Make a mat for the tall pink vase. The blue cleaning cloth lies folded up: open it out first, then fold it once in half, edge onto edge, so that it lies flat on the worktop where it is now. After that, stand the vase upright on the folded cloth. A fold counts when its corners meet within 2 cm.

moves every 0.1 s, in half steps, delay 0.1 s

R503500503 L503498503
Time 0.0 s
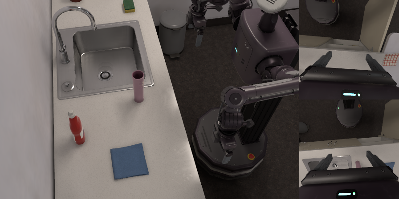C554 R549757521500600500519500402110e592699585 L569790396500600500519500402110e640715422

L503498501
L502498499501502502500
L501500496499506504500
L501500489500512506500
L503500484500516506500
L504502480501518508500e513518483
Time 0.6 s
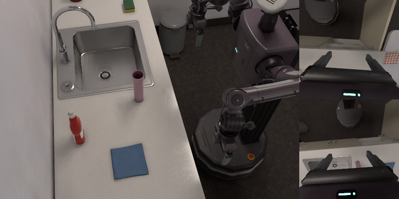C554 R549758521500600500519500402110e592699585 L568790395497600500514501401110e641716422

L501504477500522513500e518526477
L502508472498528513500e521526479
L501510470496532514500e522528476
L498512469497534516500e523534474
L496516468495538518500e523538474
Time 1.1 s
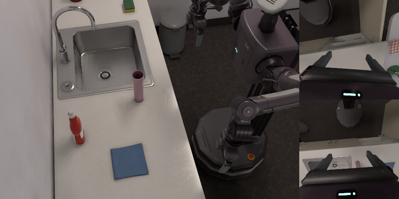C554 R549757521500600500519500402110e592699585 L568792387487599501490500400110e647722416

L493522466492542519500e523542474
L492526467490544520500e521548472
L488528468488546521500e516554472
L482530470485550519500e512556473
L478534476481552521500e508560472
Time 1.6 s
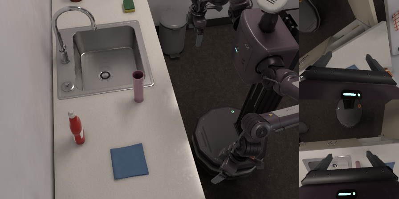C554 R549758521500600500519500402110e592699585 L566798378471596503456490411110e654735409

L471538480479552521500e506564473
L462540487478554522500e498568473
L455540491473556521500e490566476
L449540497471556520500e485562480
L442538504469558520500e479564481
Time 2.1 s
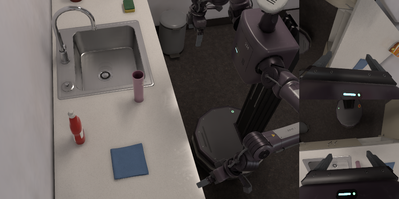C554 R549757521500600500519500402110e592699585 L556810371453588505421461452110e655752402

R501498504 L434536511466558519500e471566482
L430530518462556520500e464562484
L426526526462556518500
L420518532460554519500
L421516536459552517500e451546492
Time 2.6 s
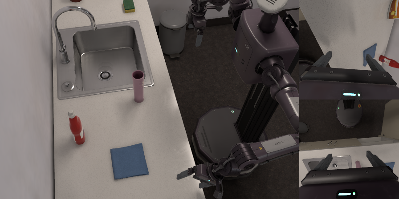C554 R549757521500600500519500402110e593699585 L539820373442581506419442508110e647769398

L420508538457552518500e449540497
L419500543457550518500e448532500
L422498546457548516500e442528502
L425490547458544513500e443524506
L430488550458540513500e447518506
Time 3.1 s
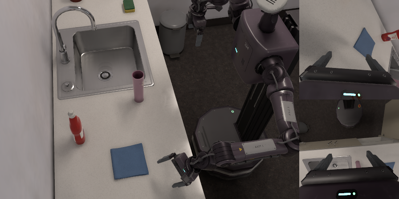C554 R549757521500600500519500402110e592699585 L516823383433574507448446566110e633779398

L436482548460538513500e450512508
L441480546464536512500e452508509
L446480542466532511500
L454480540468528510500
L461480536471524509500
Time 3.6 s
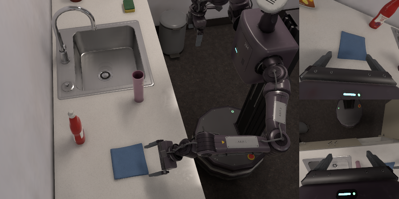C554 R549757521500600500519500402110e593699585 L497819396427568507483473595110e620782400

L466482532475520508500
L473484527481516506500
L481486521485510505500
L488488514489508504500
L495494510
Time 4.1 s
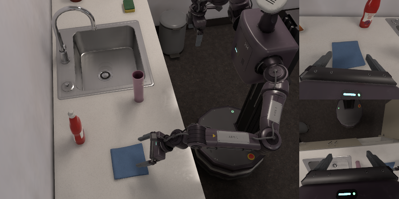C554 R549757521500600500519500402110e593699585 L486815404424564505505497600110e613782401

L500496506
hold
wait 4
L503496503
hold
L503496503
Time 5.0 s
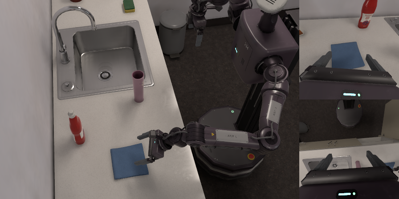C554 R549757521500600500519500402110e593699585 L486814406423564506507499600110e613782402

hold
hold
R501506502499488504500e501500504 L501500502497500499491
R498512501500472506500e506498513 L499504503497502499483
R496522499500452513500e500500521 L495506504
R493530498499434517500e493504530 L492508502500502500478
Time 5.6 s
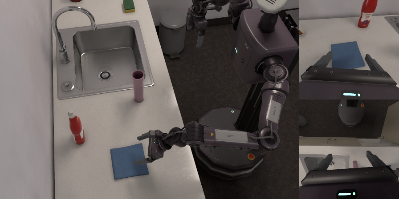C554 R548759521496600500534501406110e594699587 L485815406424565506508500600099e612782402

R492534494500422519500e477512534 L490512503
R492536494500418521500e463518537 L489512504500502500492
R491538492500418521500e453524538 L490514503499504498500
R491536492500418521500e453526536 L490512501499502498494
R491534492503418522500e453528532 L490512503499502498500
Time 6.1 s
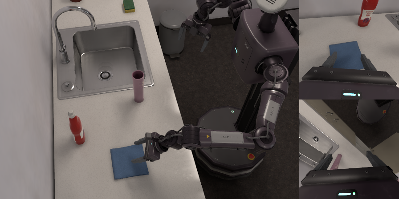C554 R546770518480598491588514455110e587703597 L482819405425566507510500600070e609783403

R492534494508420525500e466524524 L492512502500502500494
R492536494511420528500e469522516 L492512501500502500500
R494536494514422531500e475518514 L494514502499502498495
R492534494514424531500e487512512 L492512502499502498500
R494534494517422532493e496508514 L492512502500502500496
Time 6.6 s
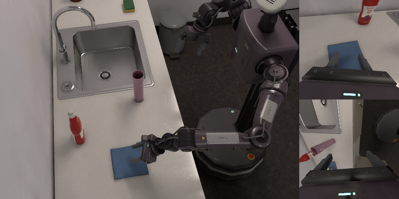C554 R543780516466592480587538530110e578709604 L479823405426567509512500599059e605784405

R494534494517422532500e496508514 L492512502498502501500
R493534492517424532470e492510515 L495514504499504498500
R493534492518426536500e477520514 L494514502
R494536494521428539462e471524509 L495514504
R492534494524430543500e480514502 L497514503
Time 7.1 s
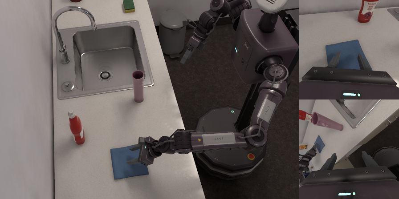C554 R540790513457584467529548583075e576712609 L477827405427567510514500599055e602785406

R491532492525432545468e488506495 L499510503498502501500
R495534491525432546500e488506495 L501510502
R496534493525434546480e487510498 L499512503
R494532494525436545500e482514502 L499510503
R496530493522440541500e481518506 L499508504500502500500
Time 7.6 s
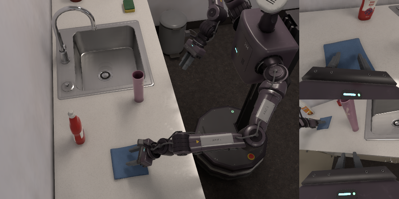C554 R538800510448572454455522586024e572715609 L476831405427567511515501599055e601786407

R499522496517456532500e483518507 L499508504
R499512498511472522500e487514506
R502504499506486511500 L503500501
L503498501
R503500503
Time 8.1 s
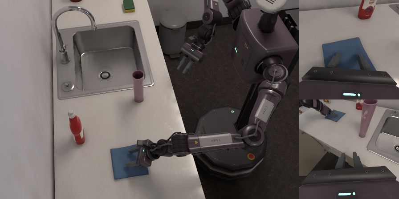C554 R537804509448566446428500570024e569718610 L475833406427567511516501599055e601787408

hold
hold
hold
R503498503
R503496503500498500500
hold
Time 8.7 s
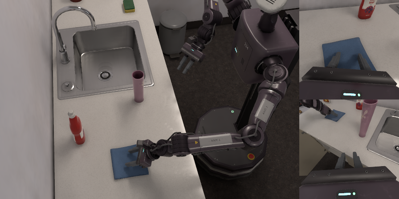C554 R537804509448567446428500570024e569718610 L475833406427567511516501599055e600787408

R503498503500500500500
hold
hold
L503500501
L503504503
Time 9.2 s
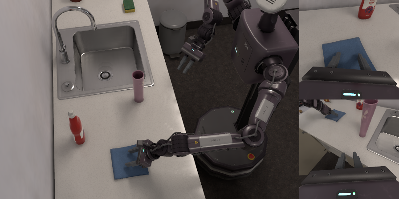C554 R537804509448567446428500569024e569718611 L475833406427567511516501599055e600787408

L501508504
L501508504
L503506503
L503508501
L503512501
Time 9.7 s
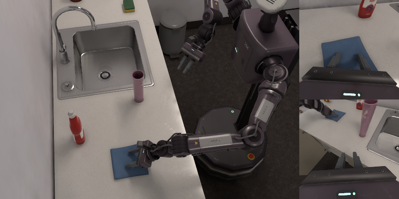C554 R537804509448567446428500569024e569718611 L475835406426567511516501599055e601787408

L501498502500500500500
L503498501
hold
hold
hold
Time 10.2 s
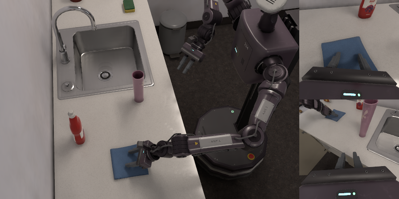C554 R537804509448567446428500569024e569718611 L475835406426567512516500599055e601788408

hold
L503500503
L504500505
L511500513499496498500
L518502524499492498500
L529502537500488500500
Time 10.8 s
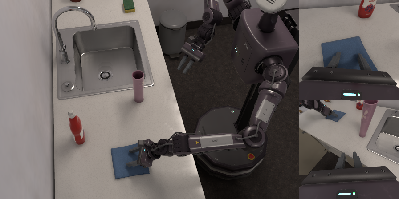C554 R537804509448567446428500569024e569718611 L476835407426567510514501599055e602788407

L541500550500482500500
L549500560500480500500
L550502566499478498500
L551502568499476498500
L552502570500476500500
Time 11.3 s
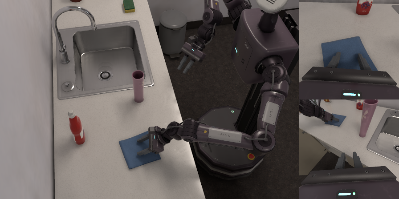C554 R537804509448567446428500569024e569718611 L486835420426567498498501600055e611790404

L554500569500478500500
L553500567499478498500
L550502564499478498500
L546500559500480500500
L536498547500484500500
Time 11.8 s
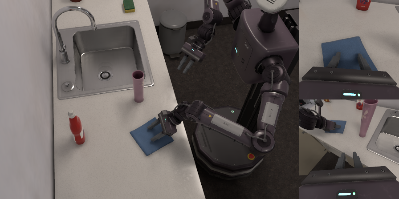C554 R537804509448567446428500569024e569718611 L501835439428567481475501597055e612792404

L525494532499488498497
R502500499 L516482516
R500500494 L509468501501498497490
R498504475 L513456481501502497487
R496510453499502503500 L524452463501508496488
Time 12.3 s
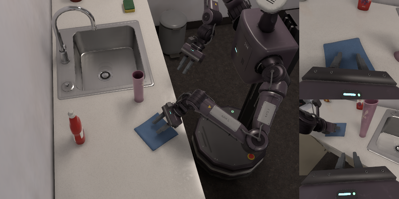C554 R537804508448567446428500569024e569718610 L506830444430568476468501595042e607794407

R491516425497504503500 L536454440503512491500
R489522407497504503500e469500382 L543460425505514488497
R489526401499504503500e475508376 L544466421503514491500
R489526401499504503500e479520383 L545470425502514493500
R488528403497504503500e484532390 L545476429501512496500
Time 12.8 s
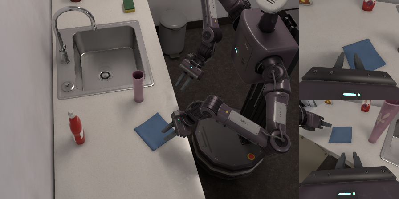C554 R534810484445565447430500572024e562718583 L516819425434574486479500598030e622784399

R487530406e489538399 L541482432499512498495
R487532406497502503500e494544403 L541486432500512500500
R484532404e499548406 L541488432500510500500
R485532408497502503500e493560420 L540488435500508500500
R486528416e481578439 L537490440500508500500
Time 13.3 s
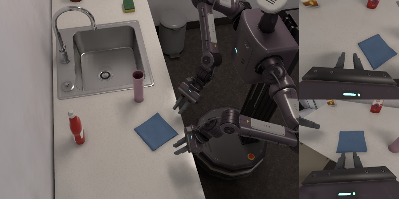C554 R530819456443563447432500573024e560728555 L527815405434575493490500600025e645771398

R489520440498502501500e479572461 L528492455500508500500
R493512464e484556476 L517494474
R495504485e492530488 L510496491
Re498512494
hold
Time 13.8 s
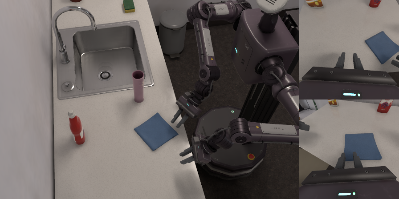C554 R528824444442562447433500574024e556743545 L533814396434575496494500600025e654764399

hold
R497504499 L501498502
R492510494500502500500e493526492
R486518490e488542489
R482526485498502501500e488550487
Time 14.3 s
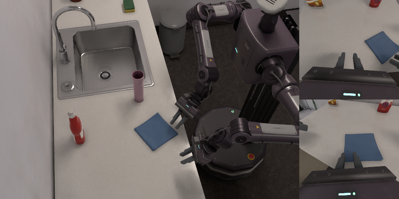C554 R526826442441562448433500575024e555745545 L533814396434575496494500600025e653765399

R485528486499502503500e490552488
R491524490e491548492
R497520497e492538496
R499516503e493528498
R501512504e494524502
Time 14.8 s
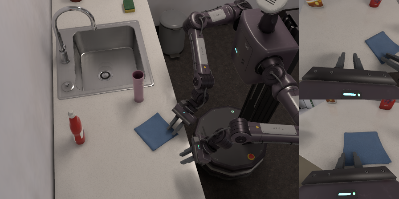C554 R523833439440561448434499575024e552757543 L533814396434575496494500600025e653765399

R501506504e494522502
hold
R501502504
hold
hold
hold
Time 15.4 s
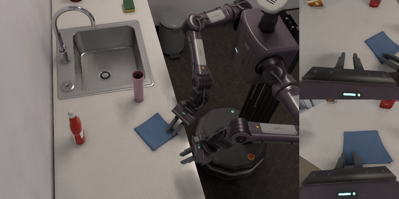C554 R523834439440561448434500575024e551761545 L533814396434575496494500600025e653764399

hold
R501502504500502500495
R499502504
R496502508502500499500
R495502510502500499495
R495502512
R497502509500500500495
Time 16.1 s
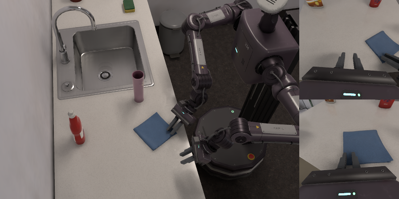C554 R522834440440561448435500576016e550761545 L533814396434575496494500600025e653765399

hold
R499502504502500499497
hold
R501500504502500499497
hold
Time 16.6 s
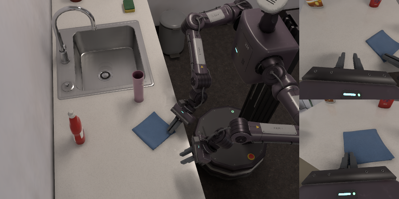C554 R522834441440561448435500576000e550761546 L533814396434575496494500600025e653765399

R501502502500500500500
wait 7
R501502504500500500527
hold
hold
hold
hold
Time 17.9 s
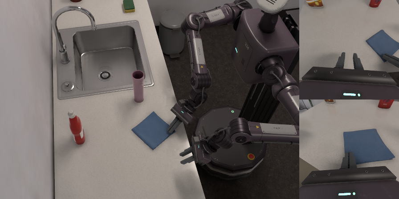C554 R522834441440561448435500576009e550761546 L533814396434575496494500600025e653765399

hold
hold
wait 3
R503502501499500498500
R503502501499500496500
R503504501
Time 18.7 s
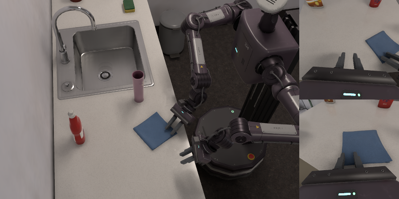C554 R522834441440561448435501576027e550761546 L533814396434575496494500600025e653765399

R503504501499500498500
hold
R504506501
R503506503500498500495
R501506504
R500506506
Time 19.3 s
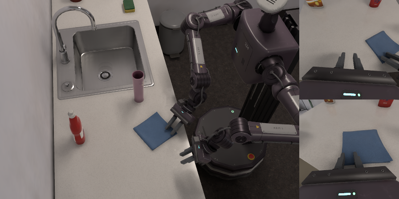C554 R522834441441561447435502576027e549761547 L533814396434575496494500600025e653765399

hold
R498508507502500499495
hold
R500506506502500499495
L501498502
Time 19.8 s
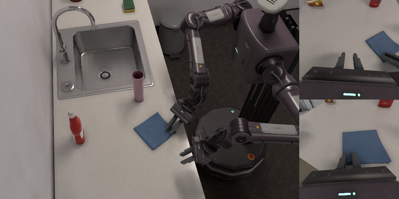C554 R521834441441560446434503575018e549761547 L533814396434575496494500600025e653765399

R499506504502500499496
hold
R500506506504500499497
hold
R501506504502500499497
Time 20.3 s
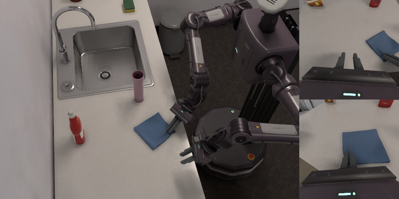C554 R521834441441560446434503575003e549761548 L533814396434575496494500600025e653765399

hold
hold
R497496503502500499505 L500500506
R493486504504498499500 L499500511500500500503
R483468505504496499500 L500500521500496500500
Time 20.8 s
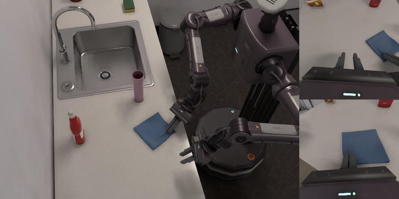C554 R521834441441561447434502575002e549761548 L533814396434575496494500600025e653765399

R475452506503496501500 L500502532500494500500
R465444509503492501500 L497504549499490498500
R455444510503490501500 L495508564501486497500
R442450510500488500500 L492510580501484497500
R434460511498488501500 L490514593501482496500
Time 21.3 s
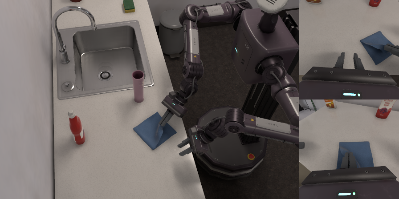C554 R511821443445562445429499571002e548754553 L531816409435576491485499599028e649768398

R435478512500488500500 L490516600501480496500
R442496510500490500500 L491514595501480496500e389554506
R459508509498492501500 L495510575499484498500e404526514
R473510507498494501500 L497506558499488498500e431490507
R479510507500494500500 L499504549501490497500e445460505
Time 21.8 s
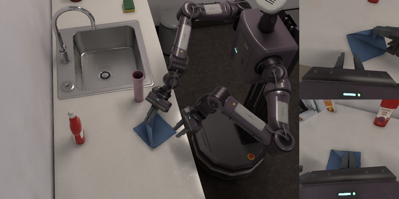C554 R495819445450562440423500564002e545754558 L528821432440578480469500595028e625780398

R479508507 L499504544501490497500e446448509
R479508507500496500500 L498506540499492498500e450448514
R483508505500496500500 L498504534499492498500e457456516
R491504505 L500502521e474472510
hold
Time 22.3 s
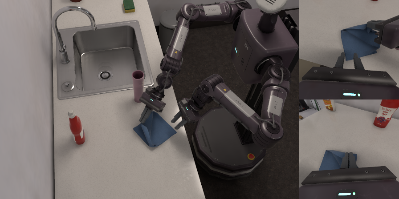C554 R489821446453562438420500561002e545757559 L527822443443579476461500592028e611767401

hold
hold
hold
L501498504
hold
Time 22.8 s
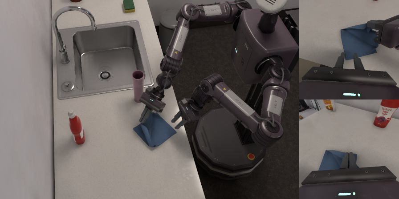C554 R489821446453562438420500561002e545757559 L527822443443579476461500592028e610766402

L501498504
L501498504
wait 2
L497504503
L492514502500498500500e490500503
L484526501500496500500e483492507
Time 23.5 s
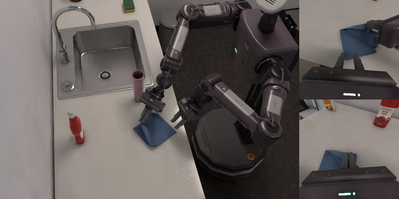C554 R489821446453562438420500561002e545757559 L527823443443579476461500592028e610766402

L478532503500496500500e478494509
L480532502e480496509
L486530502501498502500e483498505
L492526502
L499520503
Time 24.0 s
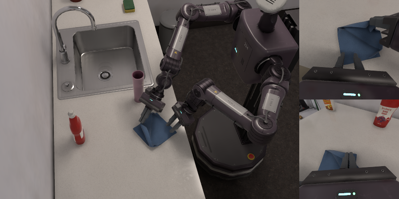C554 R489822446453562438420500561002e545757559 L522831443444579474458500591028e605765404

L503512501
L503506503
hold
L501500504498500501497
hold
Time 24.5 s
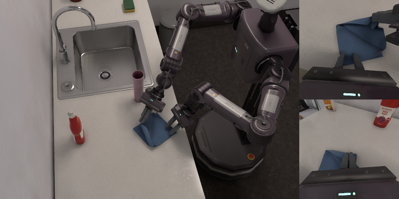C554 R489821446453562438420500561002e545757559 L521835443444579475458499591028e605766404

hold
L503500501501500497490
hold
L501498502500500500510
hold
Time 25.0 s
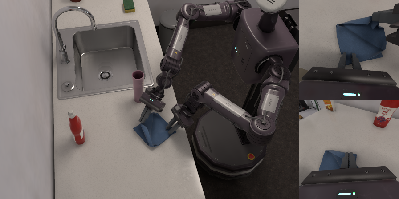C554 R489821446453562438420500561002e545757559 L521835443444579474458500591017e605766404

hold
hold
L503500503
L503502503
L501504504500500500495
L500504506
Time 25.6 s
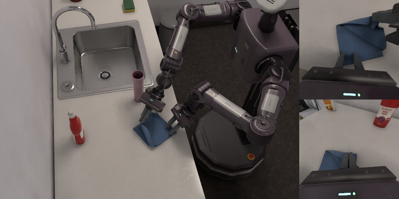C554 R489821446453562438420500561002e545757559 L521835443444579474458500591027e605766404

R501498502 L501504508
L499506509
L499506509
L500506506502500499495
hold
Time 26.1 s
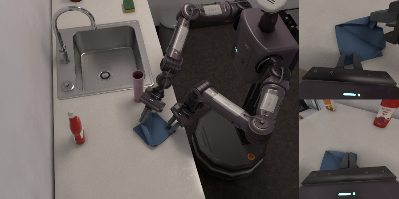C554 R489821446453562438420500561002e545757558 L520835444444578474458500591018e603766405

L503504503499500498495
hold
L501504504502500499496
L503504503502500499500
L503504501499500498497
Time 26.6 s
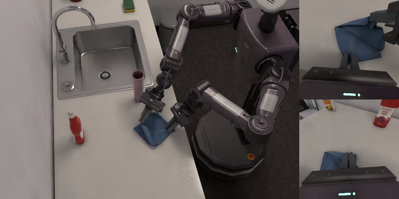C554 R489821446453562438420500561002e545757558 L520835444444578474458500591009e603766405

hold
hold
L501504504502500499500
L503504503502500499519
L503504501
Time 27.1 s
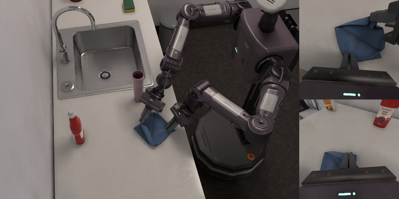C554 R489821446453562438420500561002e545757558 L520835444444578474457500591006e603766405

L504504499
hold
L503502497
hold
L504504499
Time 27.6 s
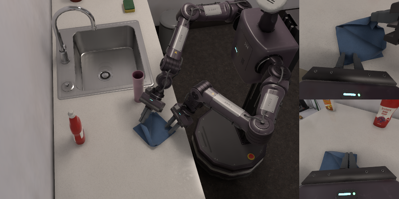C554 R489821446453562438420500561002e545757558 L521835443444579474458500591025e604766404

hold
hold
hold
L503502503499500498495
L502502506
L499502509
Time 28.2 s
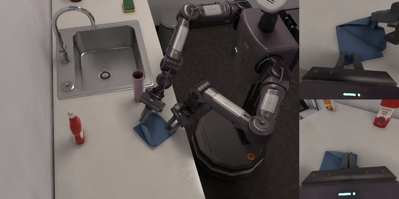C554 R489821446453562438420500561002e545757558 L521835443444579474458500591025e604766404

L499502511500500500505
L499502509500500500505
L500502506500500500505
L501502504502500499505
L503502503502502499505
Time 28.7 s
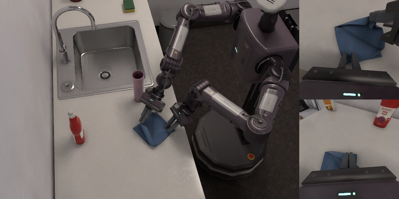C554 R489821446453562438420500561002e545757558 L520835445444578473457500590011e602766405

L503502503500502500505
L503502503499500498505
L501502504499500498505
hold
L503502503500500500505
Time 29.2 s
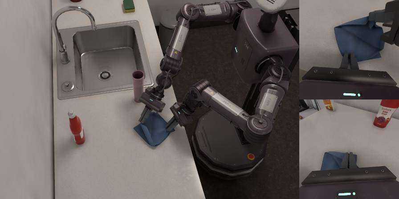C554 R489821446453562438420500561002e545757558 L520835445444579474458500591007e602766405

hold
L503502501500500500505
L503502501500500500528
L504502499
L505502496
L506502494
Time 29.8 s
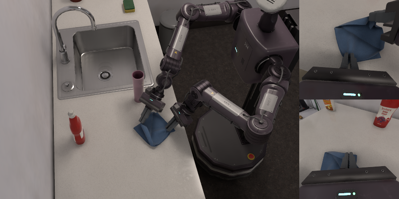C554 R489821446453562438420500561002e545757558 L520835445443578474458500591007e603766405

hold
L504502499
hold
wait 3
L503496501500500500497
L503492501499498498495
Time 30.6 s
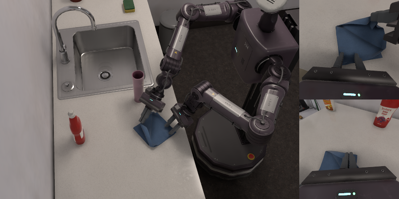C554 R489821446453562438420500561002e545757558 L521835444443578474458500591034e604767404

L503486503499492498500
L504480505500486500495e475482514
L506478506499480503500e462468525
L508478506497476503500e457462530
L506484506498480501500e465462528
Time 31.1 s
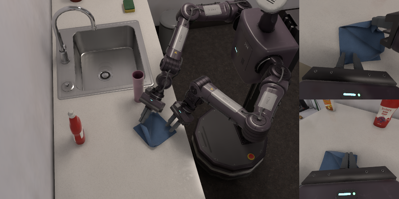C554 R489821446453562438420500561002e545757559 L521832444446578468449500586024e599762407

L503490503498486501500e476464522
L504494501e486478515
hold
hold
L501498502500500500500
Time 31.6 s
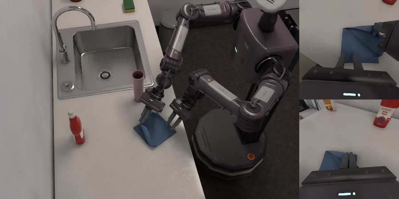C554 R489821446453562438420500561002e545757558 L522829444449577461440500580024e594755412

L501500502
L503504501
L503508497501498502500e499496503
L503514495e497492505
L501516496499498503500e494498506
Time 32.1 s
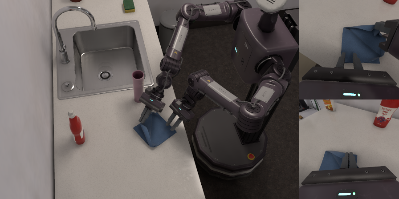C554 R489821446453562438420500561002e545756558 L522830444449577461439500579024e594754412

L501516497e494498506
L503514501e494494506
L503508501e496492506
L501504502e496494506
hold
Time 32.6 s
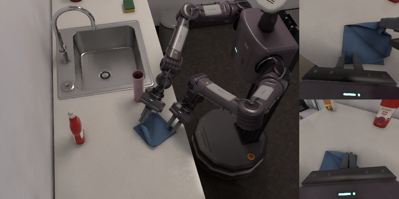C554 R489821446453562438420500561002e545756558 L522835442449576460439500579024e593752413

hold
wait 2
L503502503500500500495
L500502506
L497502509
L497502509
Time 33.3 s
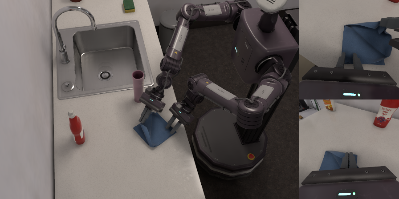C554 R489821446453562438420500561002e545757558 L522835443449576460438500579024e593752414

L497502509502500499495
hold
L500502506500500500496
hold
L501502504500500500497
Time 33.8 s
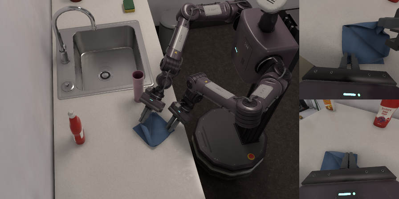C554 R489821446453562438420500561002e545757558 L521835444449576460438500579010e591752415

hold
L503502501501500497497
hold
L501502502500500500500
hold
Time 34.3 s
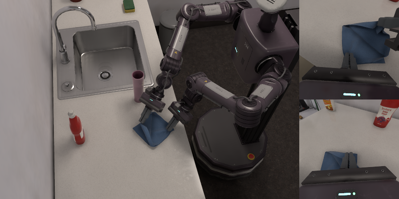C554 R489821446453562438420500561002e545757558 L521835444450577460438500579002e591752415

hold
R501490502 L498492494500504500505
R501480502499502503500 L497478484499508503500
R501466502499504503500 L492458469497514505500
R501456502497506503500 L490442457498520507500
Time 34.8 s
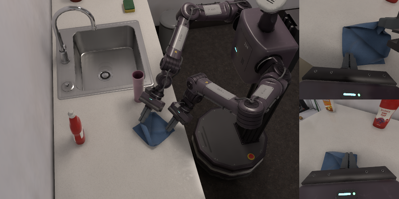C554 R489820446452562438421500561002e545756559 L520833442448576461441500580002e594752413

R499448503497508503500 L488432449498522507500
R499446504496508501500 L487428447496524508500
R497446505496508501500 L480428450494524508500
R492446509497508503500 L470430453495520510500
R488448516497506505500 L453432458495516510500e527498493
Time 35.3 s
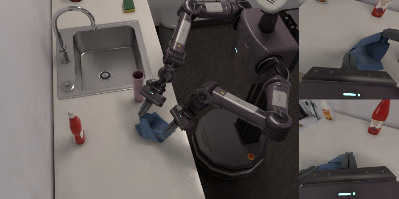C554 R488806446447559440425500566002e546750559 L516816428436571471458499591002e617754401

R484448522497504503500 L438432463495512510500
R479446526495504504500 L426430467495510512500
R478446528495504504500 L423432468495508512500
R479446528496504506500 L423432468495506512500
R481446527497504505500 L423430468497506511500
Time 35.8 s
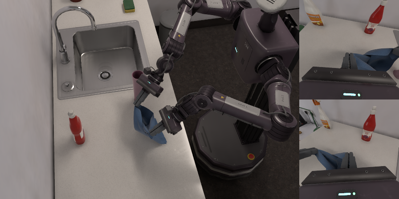C554 R483793450442555440428500570002e546744564 L500799418427564476469499595002e617752402

R481448527497504503500 L423432468497506511500e457476522
R479446526495504504500 L421432471496506514500e454476525
R473444521496504506500 L421430475496506514500e448480529
R469438516494506506500 L420430479495504512500
R465434509494506506500 L420428486496502514500
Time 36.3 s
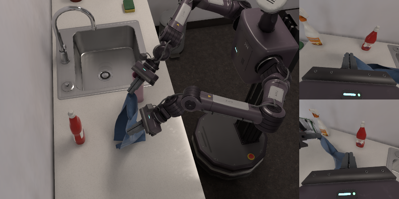C554 R476777457437550441431500573002e547739569 L476779407419554479475499597002e606746408

R461430502494506508500 L420428492496500514500
R460428500494508508500 L423430495496500514500
R464434499494506506500 L428436498496500514500
R473450500494504506500 L447450498
R484468503496504506500 L468468500497500505500
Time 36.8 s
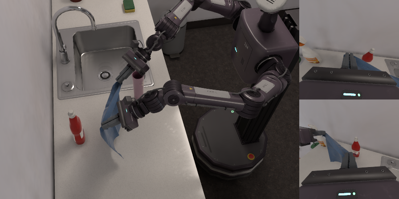C554 R465759457431543442436500577002e550736563 L453760404412543479476500597002e589742421

R495484504 L488482502499500504500
hold
hold
L503498503
hold
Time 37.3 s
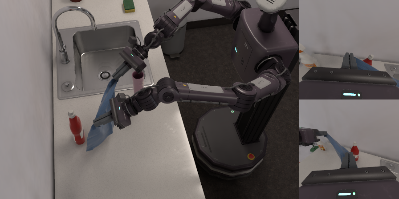C554 R462755457429540442437500578002e551736562 L448756403411541479476499597002e585742426

hold
hold
hold
R506498504 L506498500
L507498502
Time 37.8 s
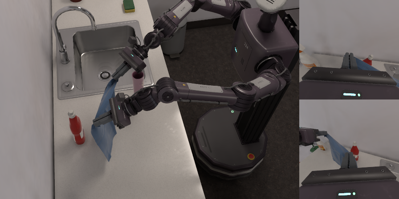C554 R462755457429540442437500578002e551736562 L448756404411541479476499597002e584742426

L507498502
R504498505
hold
hold
hold
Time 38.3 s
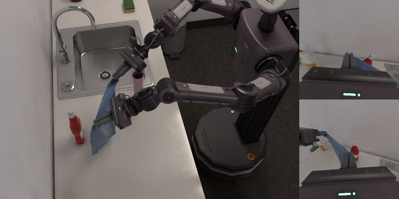C554 R463755457429540442437500578002e551736562 L449756403411541479476499597002e585742425

hold
hold
hold
hold
hold
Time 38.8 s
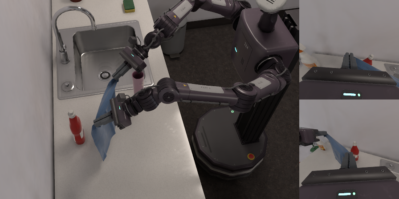C554 R463755457429540442437500578002e551736562 L449756403411541479476499597002e585742425

hold
hold
hold
hold
hold
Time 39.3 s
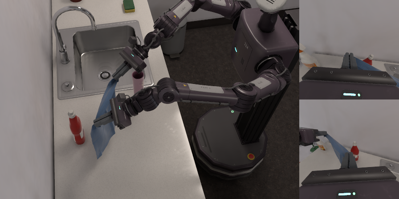C554 R463755457429540442437500578002e551736562 L449756403411541479476499597002e585742425

hold
L503498503
hold
hold
hold
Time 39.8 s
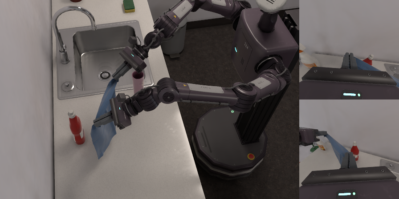C554 R463755457429540442437500578002e551736562 L449756403411541479476499597002e585742425

hold
hold
hold
hold
hold
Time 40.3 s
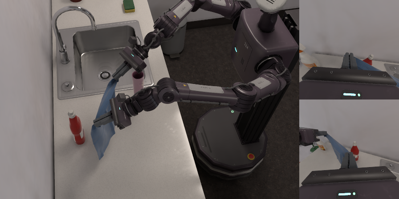C554 R463755457429540442437500578002e551736562 L449756403411541479476499597002e585742425

hold
hold
hold
hold
hold
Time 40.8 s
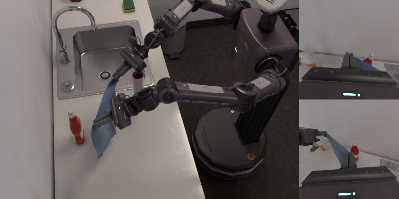C554 R463755457429540442437500578002e551736562 L449756403411541479476499597002e585742425

hold
hold
hold
hold
hold
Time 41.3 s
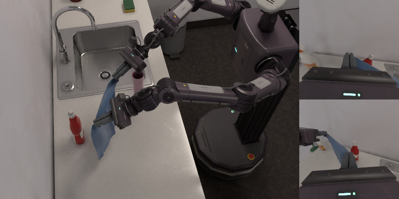C554 R463755457429540442437500578002e551736562 L449756403411541479476499597002e585742425

R513510502503502497500 L513510502499500498500
R525526500504504492500 L525526500499502496500
R542548493506506487500 L542546495499508492500
R554568491507510483500e505508477 L556562491501510489500
R563578488502512479500e502512479 L563574488502512487500
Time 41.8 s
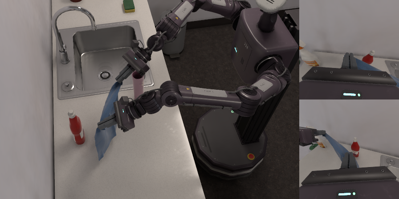C554 R467761456430546445439501579002e551736561 L453762403412544481479501598002e590743420

R567580487497514476500 L567580487501514485500
R566582489494514475500 L566580489501516485500e543520465
R567582491491514473500 L566580489501516485500
R566582489491514473500 L567580487501514485500
R567582487491514473500 L567582487501514485500
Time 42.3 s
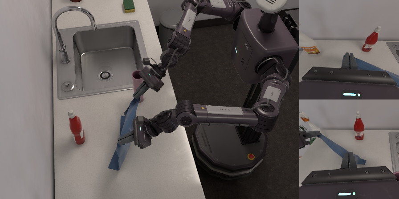C554 R485784452436560452452516586002e550741558 L471784398417555492491501600002e604749408

R571580486490514474500 L569580486501516485500
R572576488488514476500 L571576486500516485500
R574572487485514480500 L573572485500516485500
R575570486484514482500 L575570486500516485500
R577570486484514482500 L577568486497518484500
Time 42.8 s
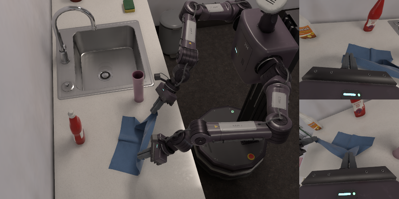C554 R504806448444569453469535588002e547752555 L490806394426567504506501600002e617757401

R577568484484514482500e499542484 L577568484497518484500
R573566485484514484500e502540479 L573566485498516486500
R569562486485512486500 L569562486498514488500
R560552489488508489500 L559550487499510490500
R546540494491504492522 L548540491499506492522
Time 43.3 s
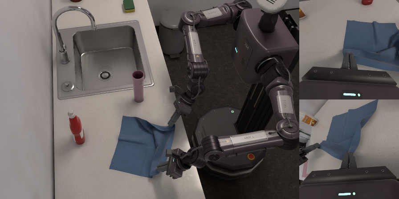C554 R522823443449570450486551585002e547763551 L508824390435575512520501598002e628762398

R534530495492500496500 L534528495
R525522498 L526520496499500498500
R516512499497500499500 L516510499499500498500
L509504501
R503498503 L503498501
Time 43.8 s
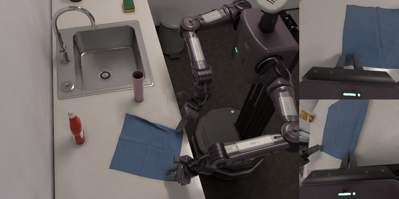C554 R533833441451569447491557582012e547769550 L519833387440579515524500597024e633765397

L503494501
R506494511 L501488504
R509486516 L501482504
R512476519501496502500 L499472504500496500500
R512472524503494503500 L495464504498490501500
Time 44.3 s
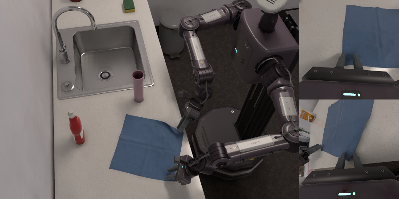C554 R534832442451569446492557582024e546769551 L519832387440579515524500597024e633765397

R500474525505486509500 L483468505499478503500
R483478524509476516500 L471476509499464504500
R466484524512466519500 L462484512497452505500
R457486522516462522500 L456490512497444505500
R454488521516460524500 L456490512497440505500
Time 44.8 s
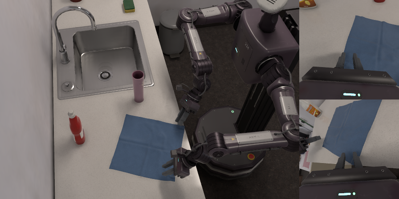C554 R531826448454568442470549582024e543762560 L513825388437577497497502600024e631764398

R456488520514460525500 L457490511497440505500
R456486520514460525500e498470534 L459490511497440505500
R456486520516460524500e501472529 L460490513497440505500
R457488522516460522500e501476523 L461488515497440505500
R457488522514460523500 L463488514497440505500
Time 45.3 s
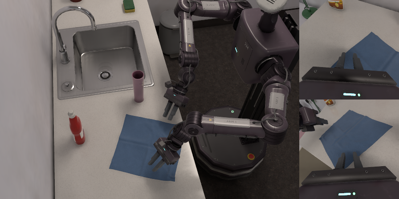C554 R519823452460566437435529571024e542754570 L501823390444574464449502586024e611758403

R459488522514462523500 L463488514496442506500
R460488519513464521500 L467490515497446505500
R471490515510472518500 L479492513499460504500
R485494511507484510500 L490494507499474503500
R497496505504492505500 L499496503499486503500
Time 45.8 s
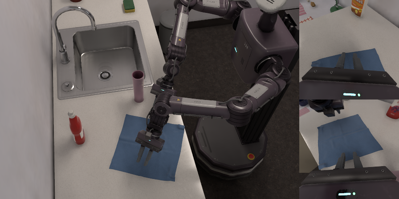C554 R506821458470568433410503543024e543749575 L490821394468571437411500546024e583756420

hold
hold
hold
hold
hold
R499498503 L501498502
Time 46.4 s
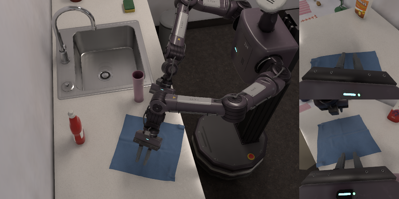C554 R506820458471568433408500540024e543748575 L489821394471570435408500540024e580757423

hold
R501500502
hold
hold
hold
R501506497500498500500 L501504497500498500500
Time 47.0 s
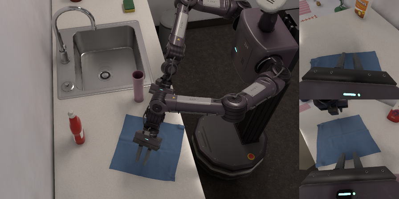C554 R505820458471568433408500540024e543749575 L489821394471571435408500540024e580757424

R502514493502496499500 L504514492500496500500
R500528485501492497500 L504528486499492498500
R498538482501488497500 L504536480500488500500
R499540484504490499500 L503536482500490500500
R501534489502492499500 L505532488500492500500
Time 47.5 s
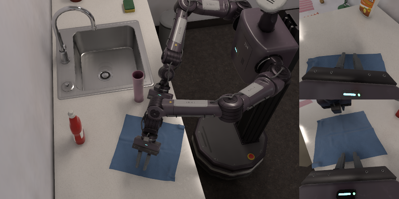C554 R504828454476570433406501534024e542753571 L489828390476571433406500534024e578760426

R503526495 L505526496
R503520501 L504518501
R503512503 L505512503
R501508504 L504508501
L503502501
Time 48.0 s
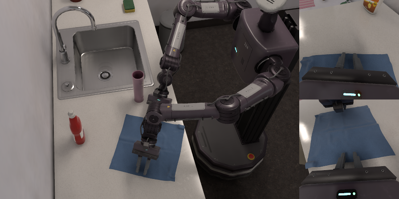C554 R505834453478570432405501531024e542757568 L490834388478571433405500531024e576764427

hold
hold
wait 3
R503496501 L505498503
hold
hold
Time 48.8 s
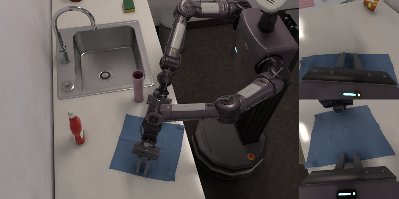C554 R504835453478570432405501531024e542757568 L490835388478571433405500531024e576765427

L503496503
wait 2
R503500503 L503500503
R503504503 L503502503
R501504504 L503504501
R501504502500500500495 L503504501498500501495
hold
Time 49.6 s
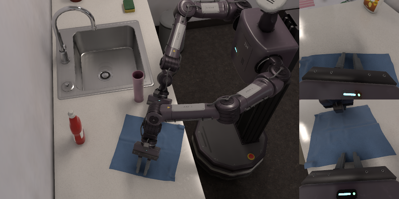C554 R505835453478570432405501531024e542758568 L490835388478571433405500531024e576765427

L503504503
R501506504
R503506503502500499495 L503506503502500499495
hold
R503504501502500499495 L503506501501500497495
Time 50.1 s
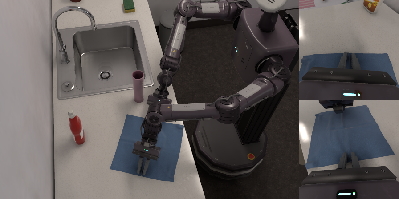C554 R505835453478570432405500531015e542758567 L490835388478570432405500531014e576765427

hold
R501504504500500500497 L503506503502500499497
hold
R503506501502500499497 L503504501500500500497
hold
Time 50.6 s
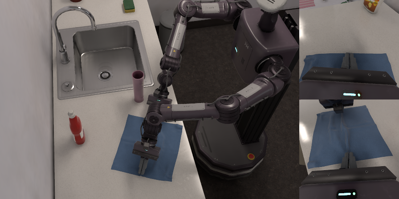C554 R505835453478570432405500531003e542758567 L490835388478570433405500531002e576765427

hold
R501504504501500497505 L503504501502500499505
hold
hold
hold
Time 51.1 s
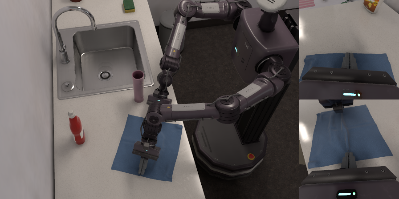C554 R505835453478571433405501531002e542758567 L490835388478570433405500531002e576765427

R503506501
hold
L503506501
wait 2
R501494504500500500500 L501494502499502498500
R501478502 L497478503
R498452501499502503500 L491452505496504501500
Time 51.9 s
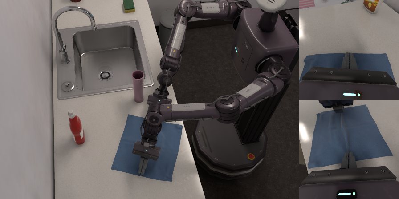C554 R505835453478571433405501532002e542758567 L490835388478570432405500531002e576765427

R497432503497504503500 L486430509495506504500
R496422506495508504500 L480420509492508502500
R492418502494510502500 L468418512492510502500
R485418500496514501500 L454416515491514505500
R479416500497518503500 L444416516487518506500
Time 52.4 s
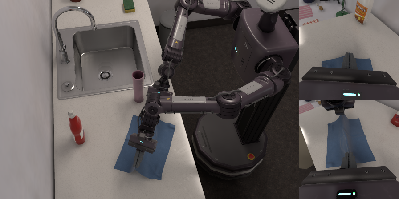C554 R503817453473568432407500537002e543750571 L483817390472567431407500538002e576758429

R477416501495520504500 L436416516487520506500
R473420502495520504500 L433418519487520506500
R464436505495518504500 L429434521486516509500
R456450506495516504500 L425450522487514511500
R465474501494512502500 L440474515490512507500
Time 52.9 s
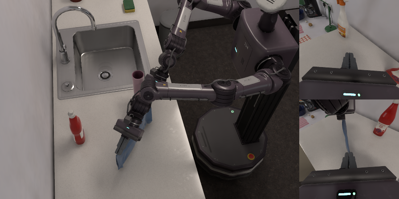C554 R496798452461565435414499551002e546741570 L467798393458558430414501552002e570753441

R481498493496508501500 L465498503493510504500
R507524483499506503500e502512474 L501524489498506501500
R534542476e500514475 L533542479504504499500
R552552471 L554554470509502495500
R557564469502500499500 L563564467510500493500
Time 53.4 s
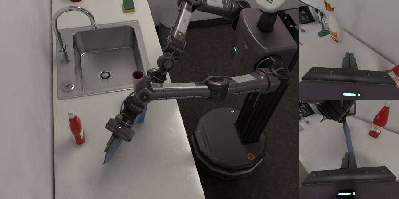C554 R492798450454562437419500559002e547742565 L457798393450553431419501559002e568757443

R561572468503500497500 L566574469510500493500
R563576467 L567576466510500493500
R563574467501500497500 L567574466512500492500
R565572467503500497500 L565572467512500490500
R561566468 L563566467510500491500
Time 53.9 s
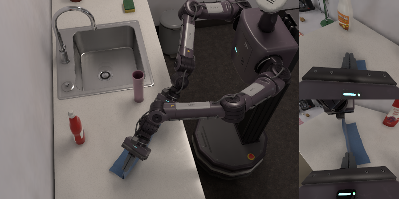C554 R509818440455564438419500558002e547751555 L475818383454563437419500559002e581759423

R554556472502500499500 L556554472508500493500
R547542477502500499523 L549542476507500496523
R540528481502500499500 L540528481505500496500
R533518485502500499526 L533518485503500497526
R524510490 L524508490
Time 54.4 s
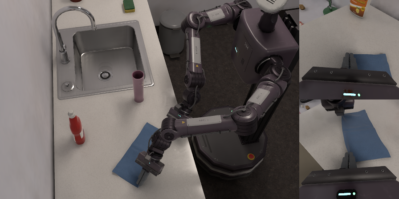C554 R522832432456566439419500559002e551759545 L488832375458570442419500559002e591762413

R515506495 L515504493502500499500
R506500500499500498500e499518496 L508500498
R503496501e496520501 L504496501
R501492504 L503490503
R501486504 L501484504
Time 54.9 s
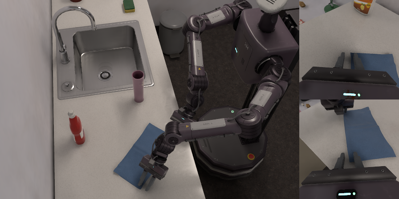C554 R526834429457567440419500559028e551762543 L492835372459571443419500559028e594763411

R500474506 L502474506
R498464513 L497464511498504501500
R487460531500502500500 L487458525497512503500
R476460550500504500500 L476456543496520506500
R469464567500506500500 L468462557494526506500
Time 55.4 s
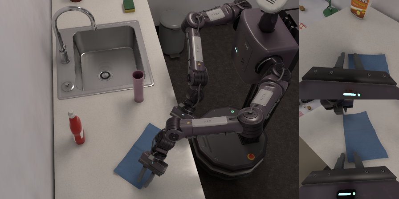C554 R525827432456567440419500559028e550758547 L490827375456570444422500563028e595760410

R466468570500506500500 L463468562494528506500
R473478555500504500500 L473478548495522504500
R484486535 L484484530497514503500
R495494516 L494492514
L501498504499502503500
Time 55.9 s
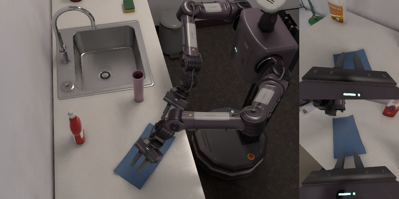C554 R517820447454567442422500562028e545753560 L483820387442566451436501577028e596758410

L503498501
R503498503500502500500 L503498501500500500500
hold
hold
R507494515 L507490517500504500509
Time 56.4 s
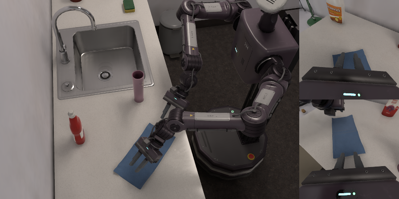C554 R517820447454567442422500563028e545753561 L482820388441565452437500578028e597758409

R515488529 L512482532500506500518
R527480550502500499500 L521468554499510503500
R536474568504500499500e497472549 L526458576499516503527e524482490
R542470579503500497500e500470559 L530452587501518502500e524482490
R543470583503500497500 L531452591501520502527e521484493
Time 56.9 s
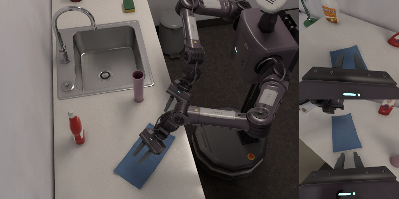C554 R521817455454568443422500563028e544748569 L485816397437564456442500582032e602755407

R540474586503500497500 L529454591499520503500
R534476588503502497500 L527456592499520503511
R527478590503502497500 L524462595499522503500
R520480594505502496500 L521464600501522502511
R514482596505502496500 L520464601501522502500e492482509
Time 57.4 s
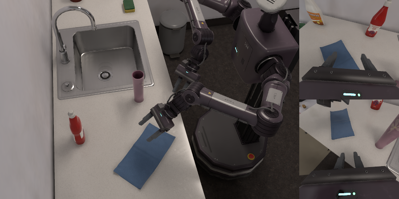C554 R532809481455571445423500563028e545743590 L493802424427562470461499592077e607752405

R512484597503504497500 L520464601499522503508e489478512
R513484599503504497500 L520466603499524503500e485482513
R510484598503502497500 L518470601499524503506e482480516
R502488598504502499500 L513472601501524502500
R492492601503504497500e556524596 L508478603501524502505
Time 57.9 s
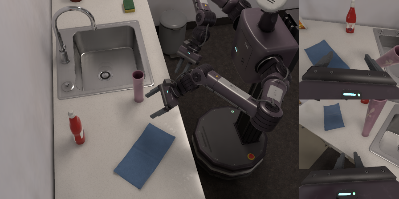C554 R535805507456574449424500565028e553743615 L498793452421560486482500598102e605746408

R487494603503506497500e565530597 L504484604499524503500
R484494602e571544591 L502486604499524503503
R485496597503504497500e572546580 L503486600499522503500
R485498591503504497500e569546564 L501488590501522502500
R488498567e553534542 L502490566501516502500
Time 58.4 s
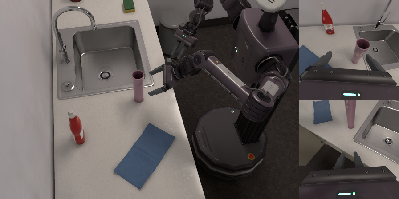C554 R531803535456576452427500568028e571752642 L499789480419558504505500600110e596741416

R494498540502502499500 L503494541501510502500
R499498517 L504496518
L503498501500502500500
hold
hold
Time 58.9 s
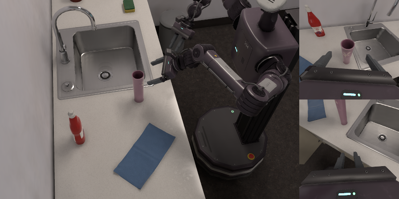C554 R529803546456577454428500569028e580758648 L499788491419558511513500599110e592740419

hold
hold
R501498497 L503500497
hold
R503498497
hold
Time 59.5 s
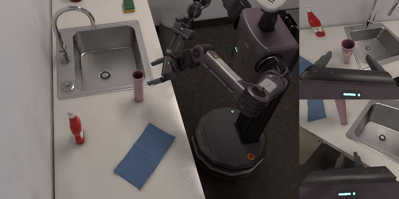C554 R528803546455577454428500569028e580758648 L499788491419558511514500599110e593740419

L502498499
hold
L497504499
L487512498
L472522498501500502495
L458534501501498502500
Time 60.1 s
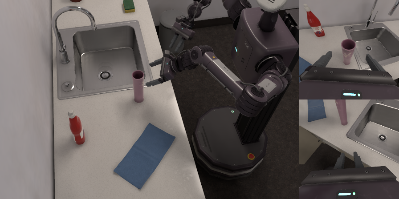C554 R529803546455577454428500569028e580758648 L496790491419558511514500599110e592741419

L448540502500498500493
L447538504
L453536504501500502493
L459530505
L470522503500500500493
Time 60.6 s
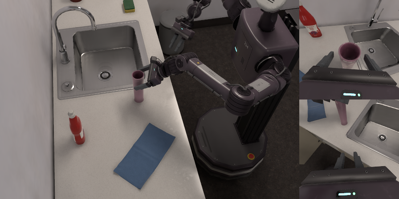C554 R528803546455577454428500569028e580758648 L482801492419557510513500599097e584747424

L482514502
L492506501501500502495
hold
hold
hold
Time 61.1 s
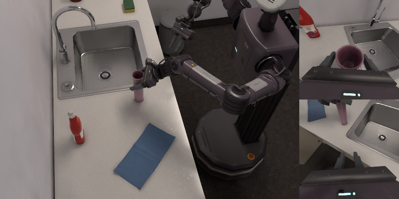C554 R529803546455577454428500569028e580758648 L478803492418557510513500599085e581749426

L502498499500500500493
hold
L504498499500500500493
hold
L503498497502500499493
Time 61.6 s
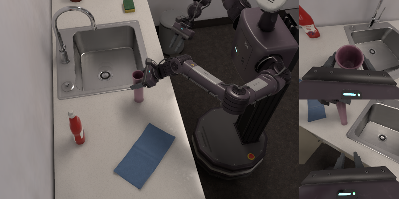C554 R529803546455577454428500569028e580758648 L478803492418557510513500599071e581749426

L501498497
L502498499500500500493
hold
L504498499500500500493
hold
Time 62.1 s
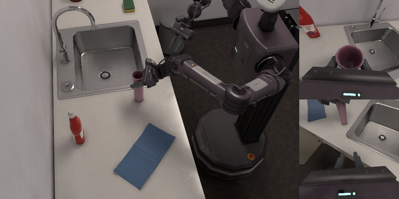C554 R529803546455577454428500569028e580758648 L478803492419557511513500599055e581749426

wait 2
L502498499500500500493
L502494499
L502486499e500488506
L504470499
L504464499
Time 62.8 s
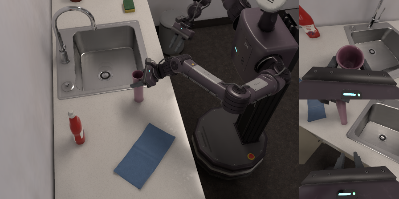C554 R528803545455577454428500569028e580758648 L478803492419558511513499599055e581748427

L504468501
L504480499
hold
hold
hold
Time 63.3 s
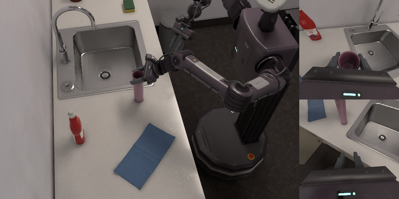C554 R529803546455577454428500569028e580758648 L478796492419557511513499599057e582745427

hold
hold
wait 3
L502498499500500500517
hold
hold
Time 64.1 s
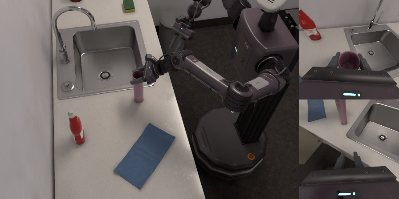C554 R529803546455577454428500569028e580758648 L478796492419557511513499599055e582745427

hold
hold
hold
hold
hold
hold
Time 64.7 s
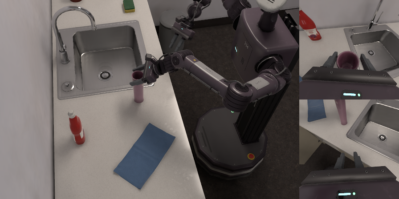C554 R529803546455577454428500569028e580758648 L478796492419557511513500599073e582745427

L502500499
L502502499
L504508499
L504514499
L503522497
L501528497498500501500
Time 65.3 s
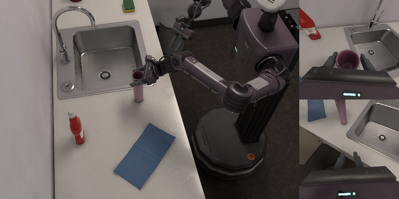C554 R529803546455577454428500569028e580758648 L478799492419557511513499599073e581746427

L502524499
L504516499
L504506499
hold
hold
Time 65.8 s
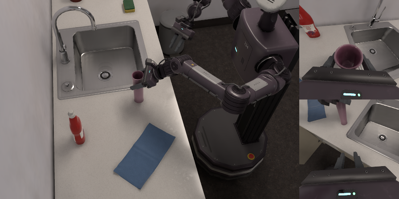C554 R529803546455577454428500569028e580758648 L478804492419557510513500599073e581748427

L502500499500500500493
hold
L504498499500500500493
hold
L504498499501500502493
hold
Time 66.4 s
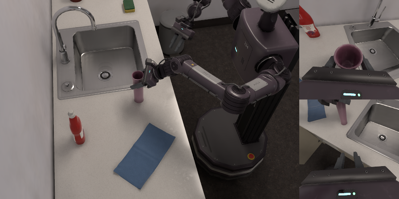C554 R529803546455577454428500569028e580758648 L478804492419557510513500599066e580748427

L501500497500500500493
hold
L502498499500500500493
hold
hold
hold
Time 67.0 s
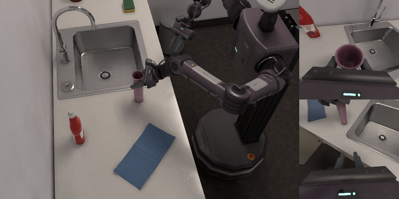C554 R529803546455577454428500569028e580758648 L478804492419557510513500599059e581749427

hold
L504498499500500500493
hold
L504498499500500500493
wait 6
L502492499
L502486499
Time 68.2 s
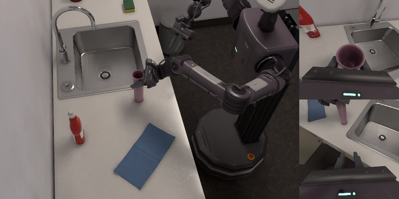C554 R529803546455577454428500569028e580758648 L478804492418557510513500599054e581749426

L502474499
L504466499502498499500
L504468499
L504480501500500500500
L504488501
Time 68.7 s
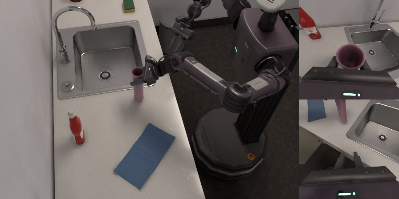C554 R529803546455577454428500569028e580758648 L478798492419558510512500599054e581746427

hold
hold
hold
L505496488500498500500
L505496477500496500500
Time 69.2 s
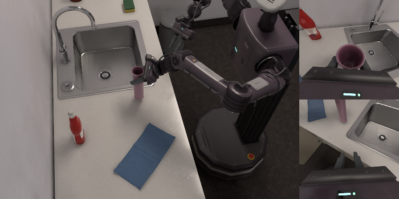C554 R529803546455577454428500569028e580758648 L478797492419558510512500599054e581746427

L506494460500494500500
L509494443498490501500e521498479
L512494425499488503500e527498473
L512494414501484502500e531504467
L513496408502482499500e530508469
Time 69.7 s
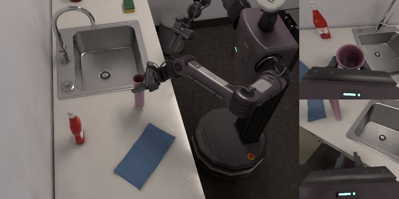C554 R529803546455577454428500569028e580758648 L480797477418557502503501600054e586746421

L512496406500482500500e533506471
L513498403500484500500
L513498403500482500500
L514498405500482500500
L514496405500482500500
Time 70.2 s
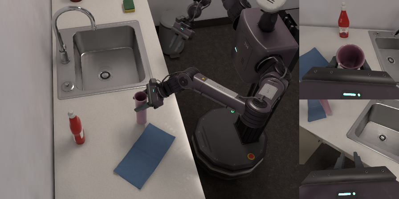C554 R529803545455577454428500569028e580758648 L482797453419557490488500599054e597748412

L514496405500482500500e526504483
L514496407500482500500
L513498410498482501500
L512500414498484501500
L512504425500486500500
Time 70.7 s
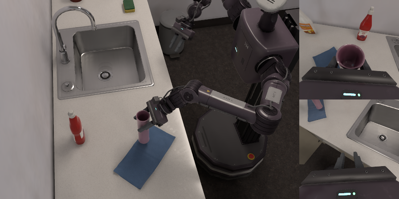C554 R529803545455577454428500569028e580758648 L486797425422557475470500595054e606751406

L510508434500488500500
L511512448500490500500
L509512463500492500500
L506510479
L504508492
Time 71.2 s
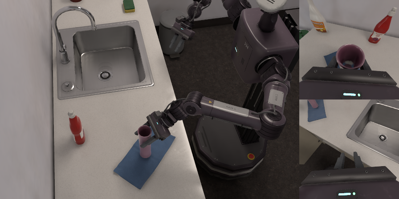C554 R529803545455577454428500569028e580758648 L487800410425557468461500592054e610754404

hold
L503498501
hold
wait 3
L503494503
hold
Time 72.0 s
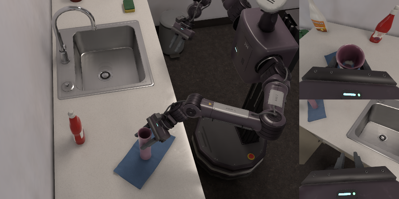C554 R529803545455577454428500569028e580758648 L488802409425557468461500592054e610755403

hold
L501496504
hold
hold
L504500501
L504504501
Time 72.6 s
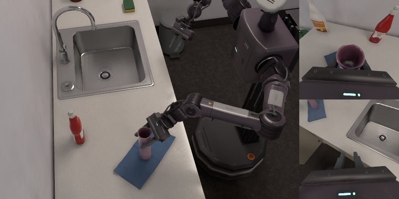C554 R529803545455577454428500569028e580758648 L487801409425557468461500592054e610755404

L503506501
L503508501e495494504
L503508501
L503506503
L503508503
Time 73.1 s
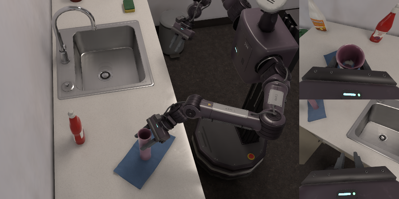C554 R529803545455577454428500569028e580758648 L487804409425557468461500592054e610754404

L503496501
hold
hold
hold
hold
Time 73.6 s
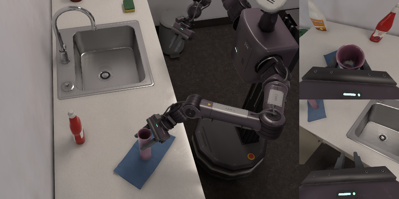C554 R528803545455577454428500569028e580758648 L487804409425558468461500592054e610754404

hold
L503498501500500500539
hold
hold
hold
L503500501
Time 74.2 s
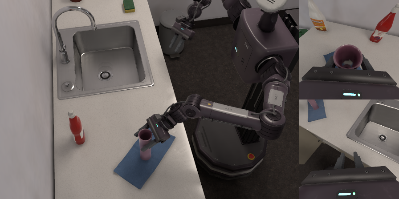C554 R529803545455577454428500569028e580758648 L487803409425557468461500592072e610754404

hold
hold
hold
L503496503
L509492503
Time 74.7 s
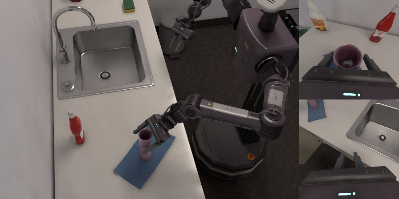C554 R529803545455577454428500569028e580758648 L487804409425558468461500592093e610755404

L517488507
L526480510
L536470514
L543464518
L548460520501500497500
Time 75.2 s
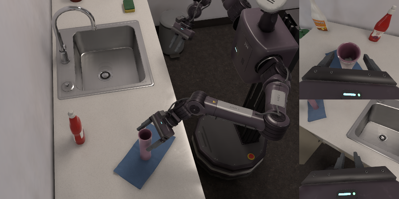C554 R529803545455577454428500569028e580758648 L492800411425557468461500592093e614754402

L551450522503498495500
L553442523502498493500
L554438525504500492500
L552442523504500492500
L541456516502500493500e508480504
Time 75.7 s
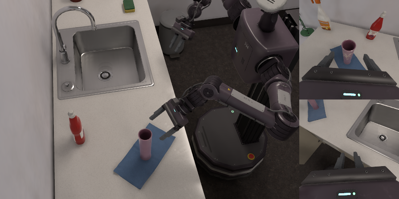C554 R529803545455577454428500569028e580758648 L506786417427561469461500592093e620751401

L526472510503500495500e504482505
L512488505
hold
hold
L503498501
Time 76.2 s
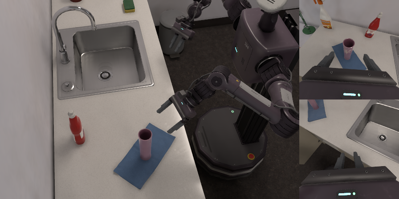C554 R529803545455577454428500569028e580758648 L512779420429564470461500592093e622749402

hold
hold
hold
hold
hold
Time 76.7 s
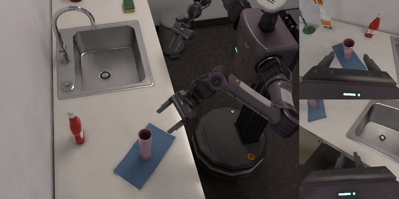C554 R529803545455577454428500569028e580758648 L512779420429564470461500592093e622748402

hold
hold
hold
hold
hold
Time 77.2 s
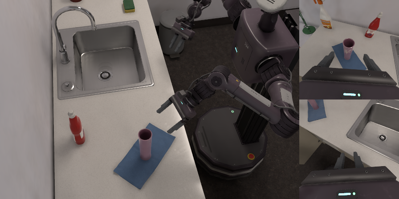C554 R529803545455577454428500569028e580758648 L512779420429564470461500592093e622748402

done
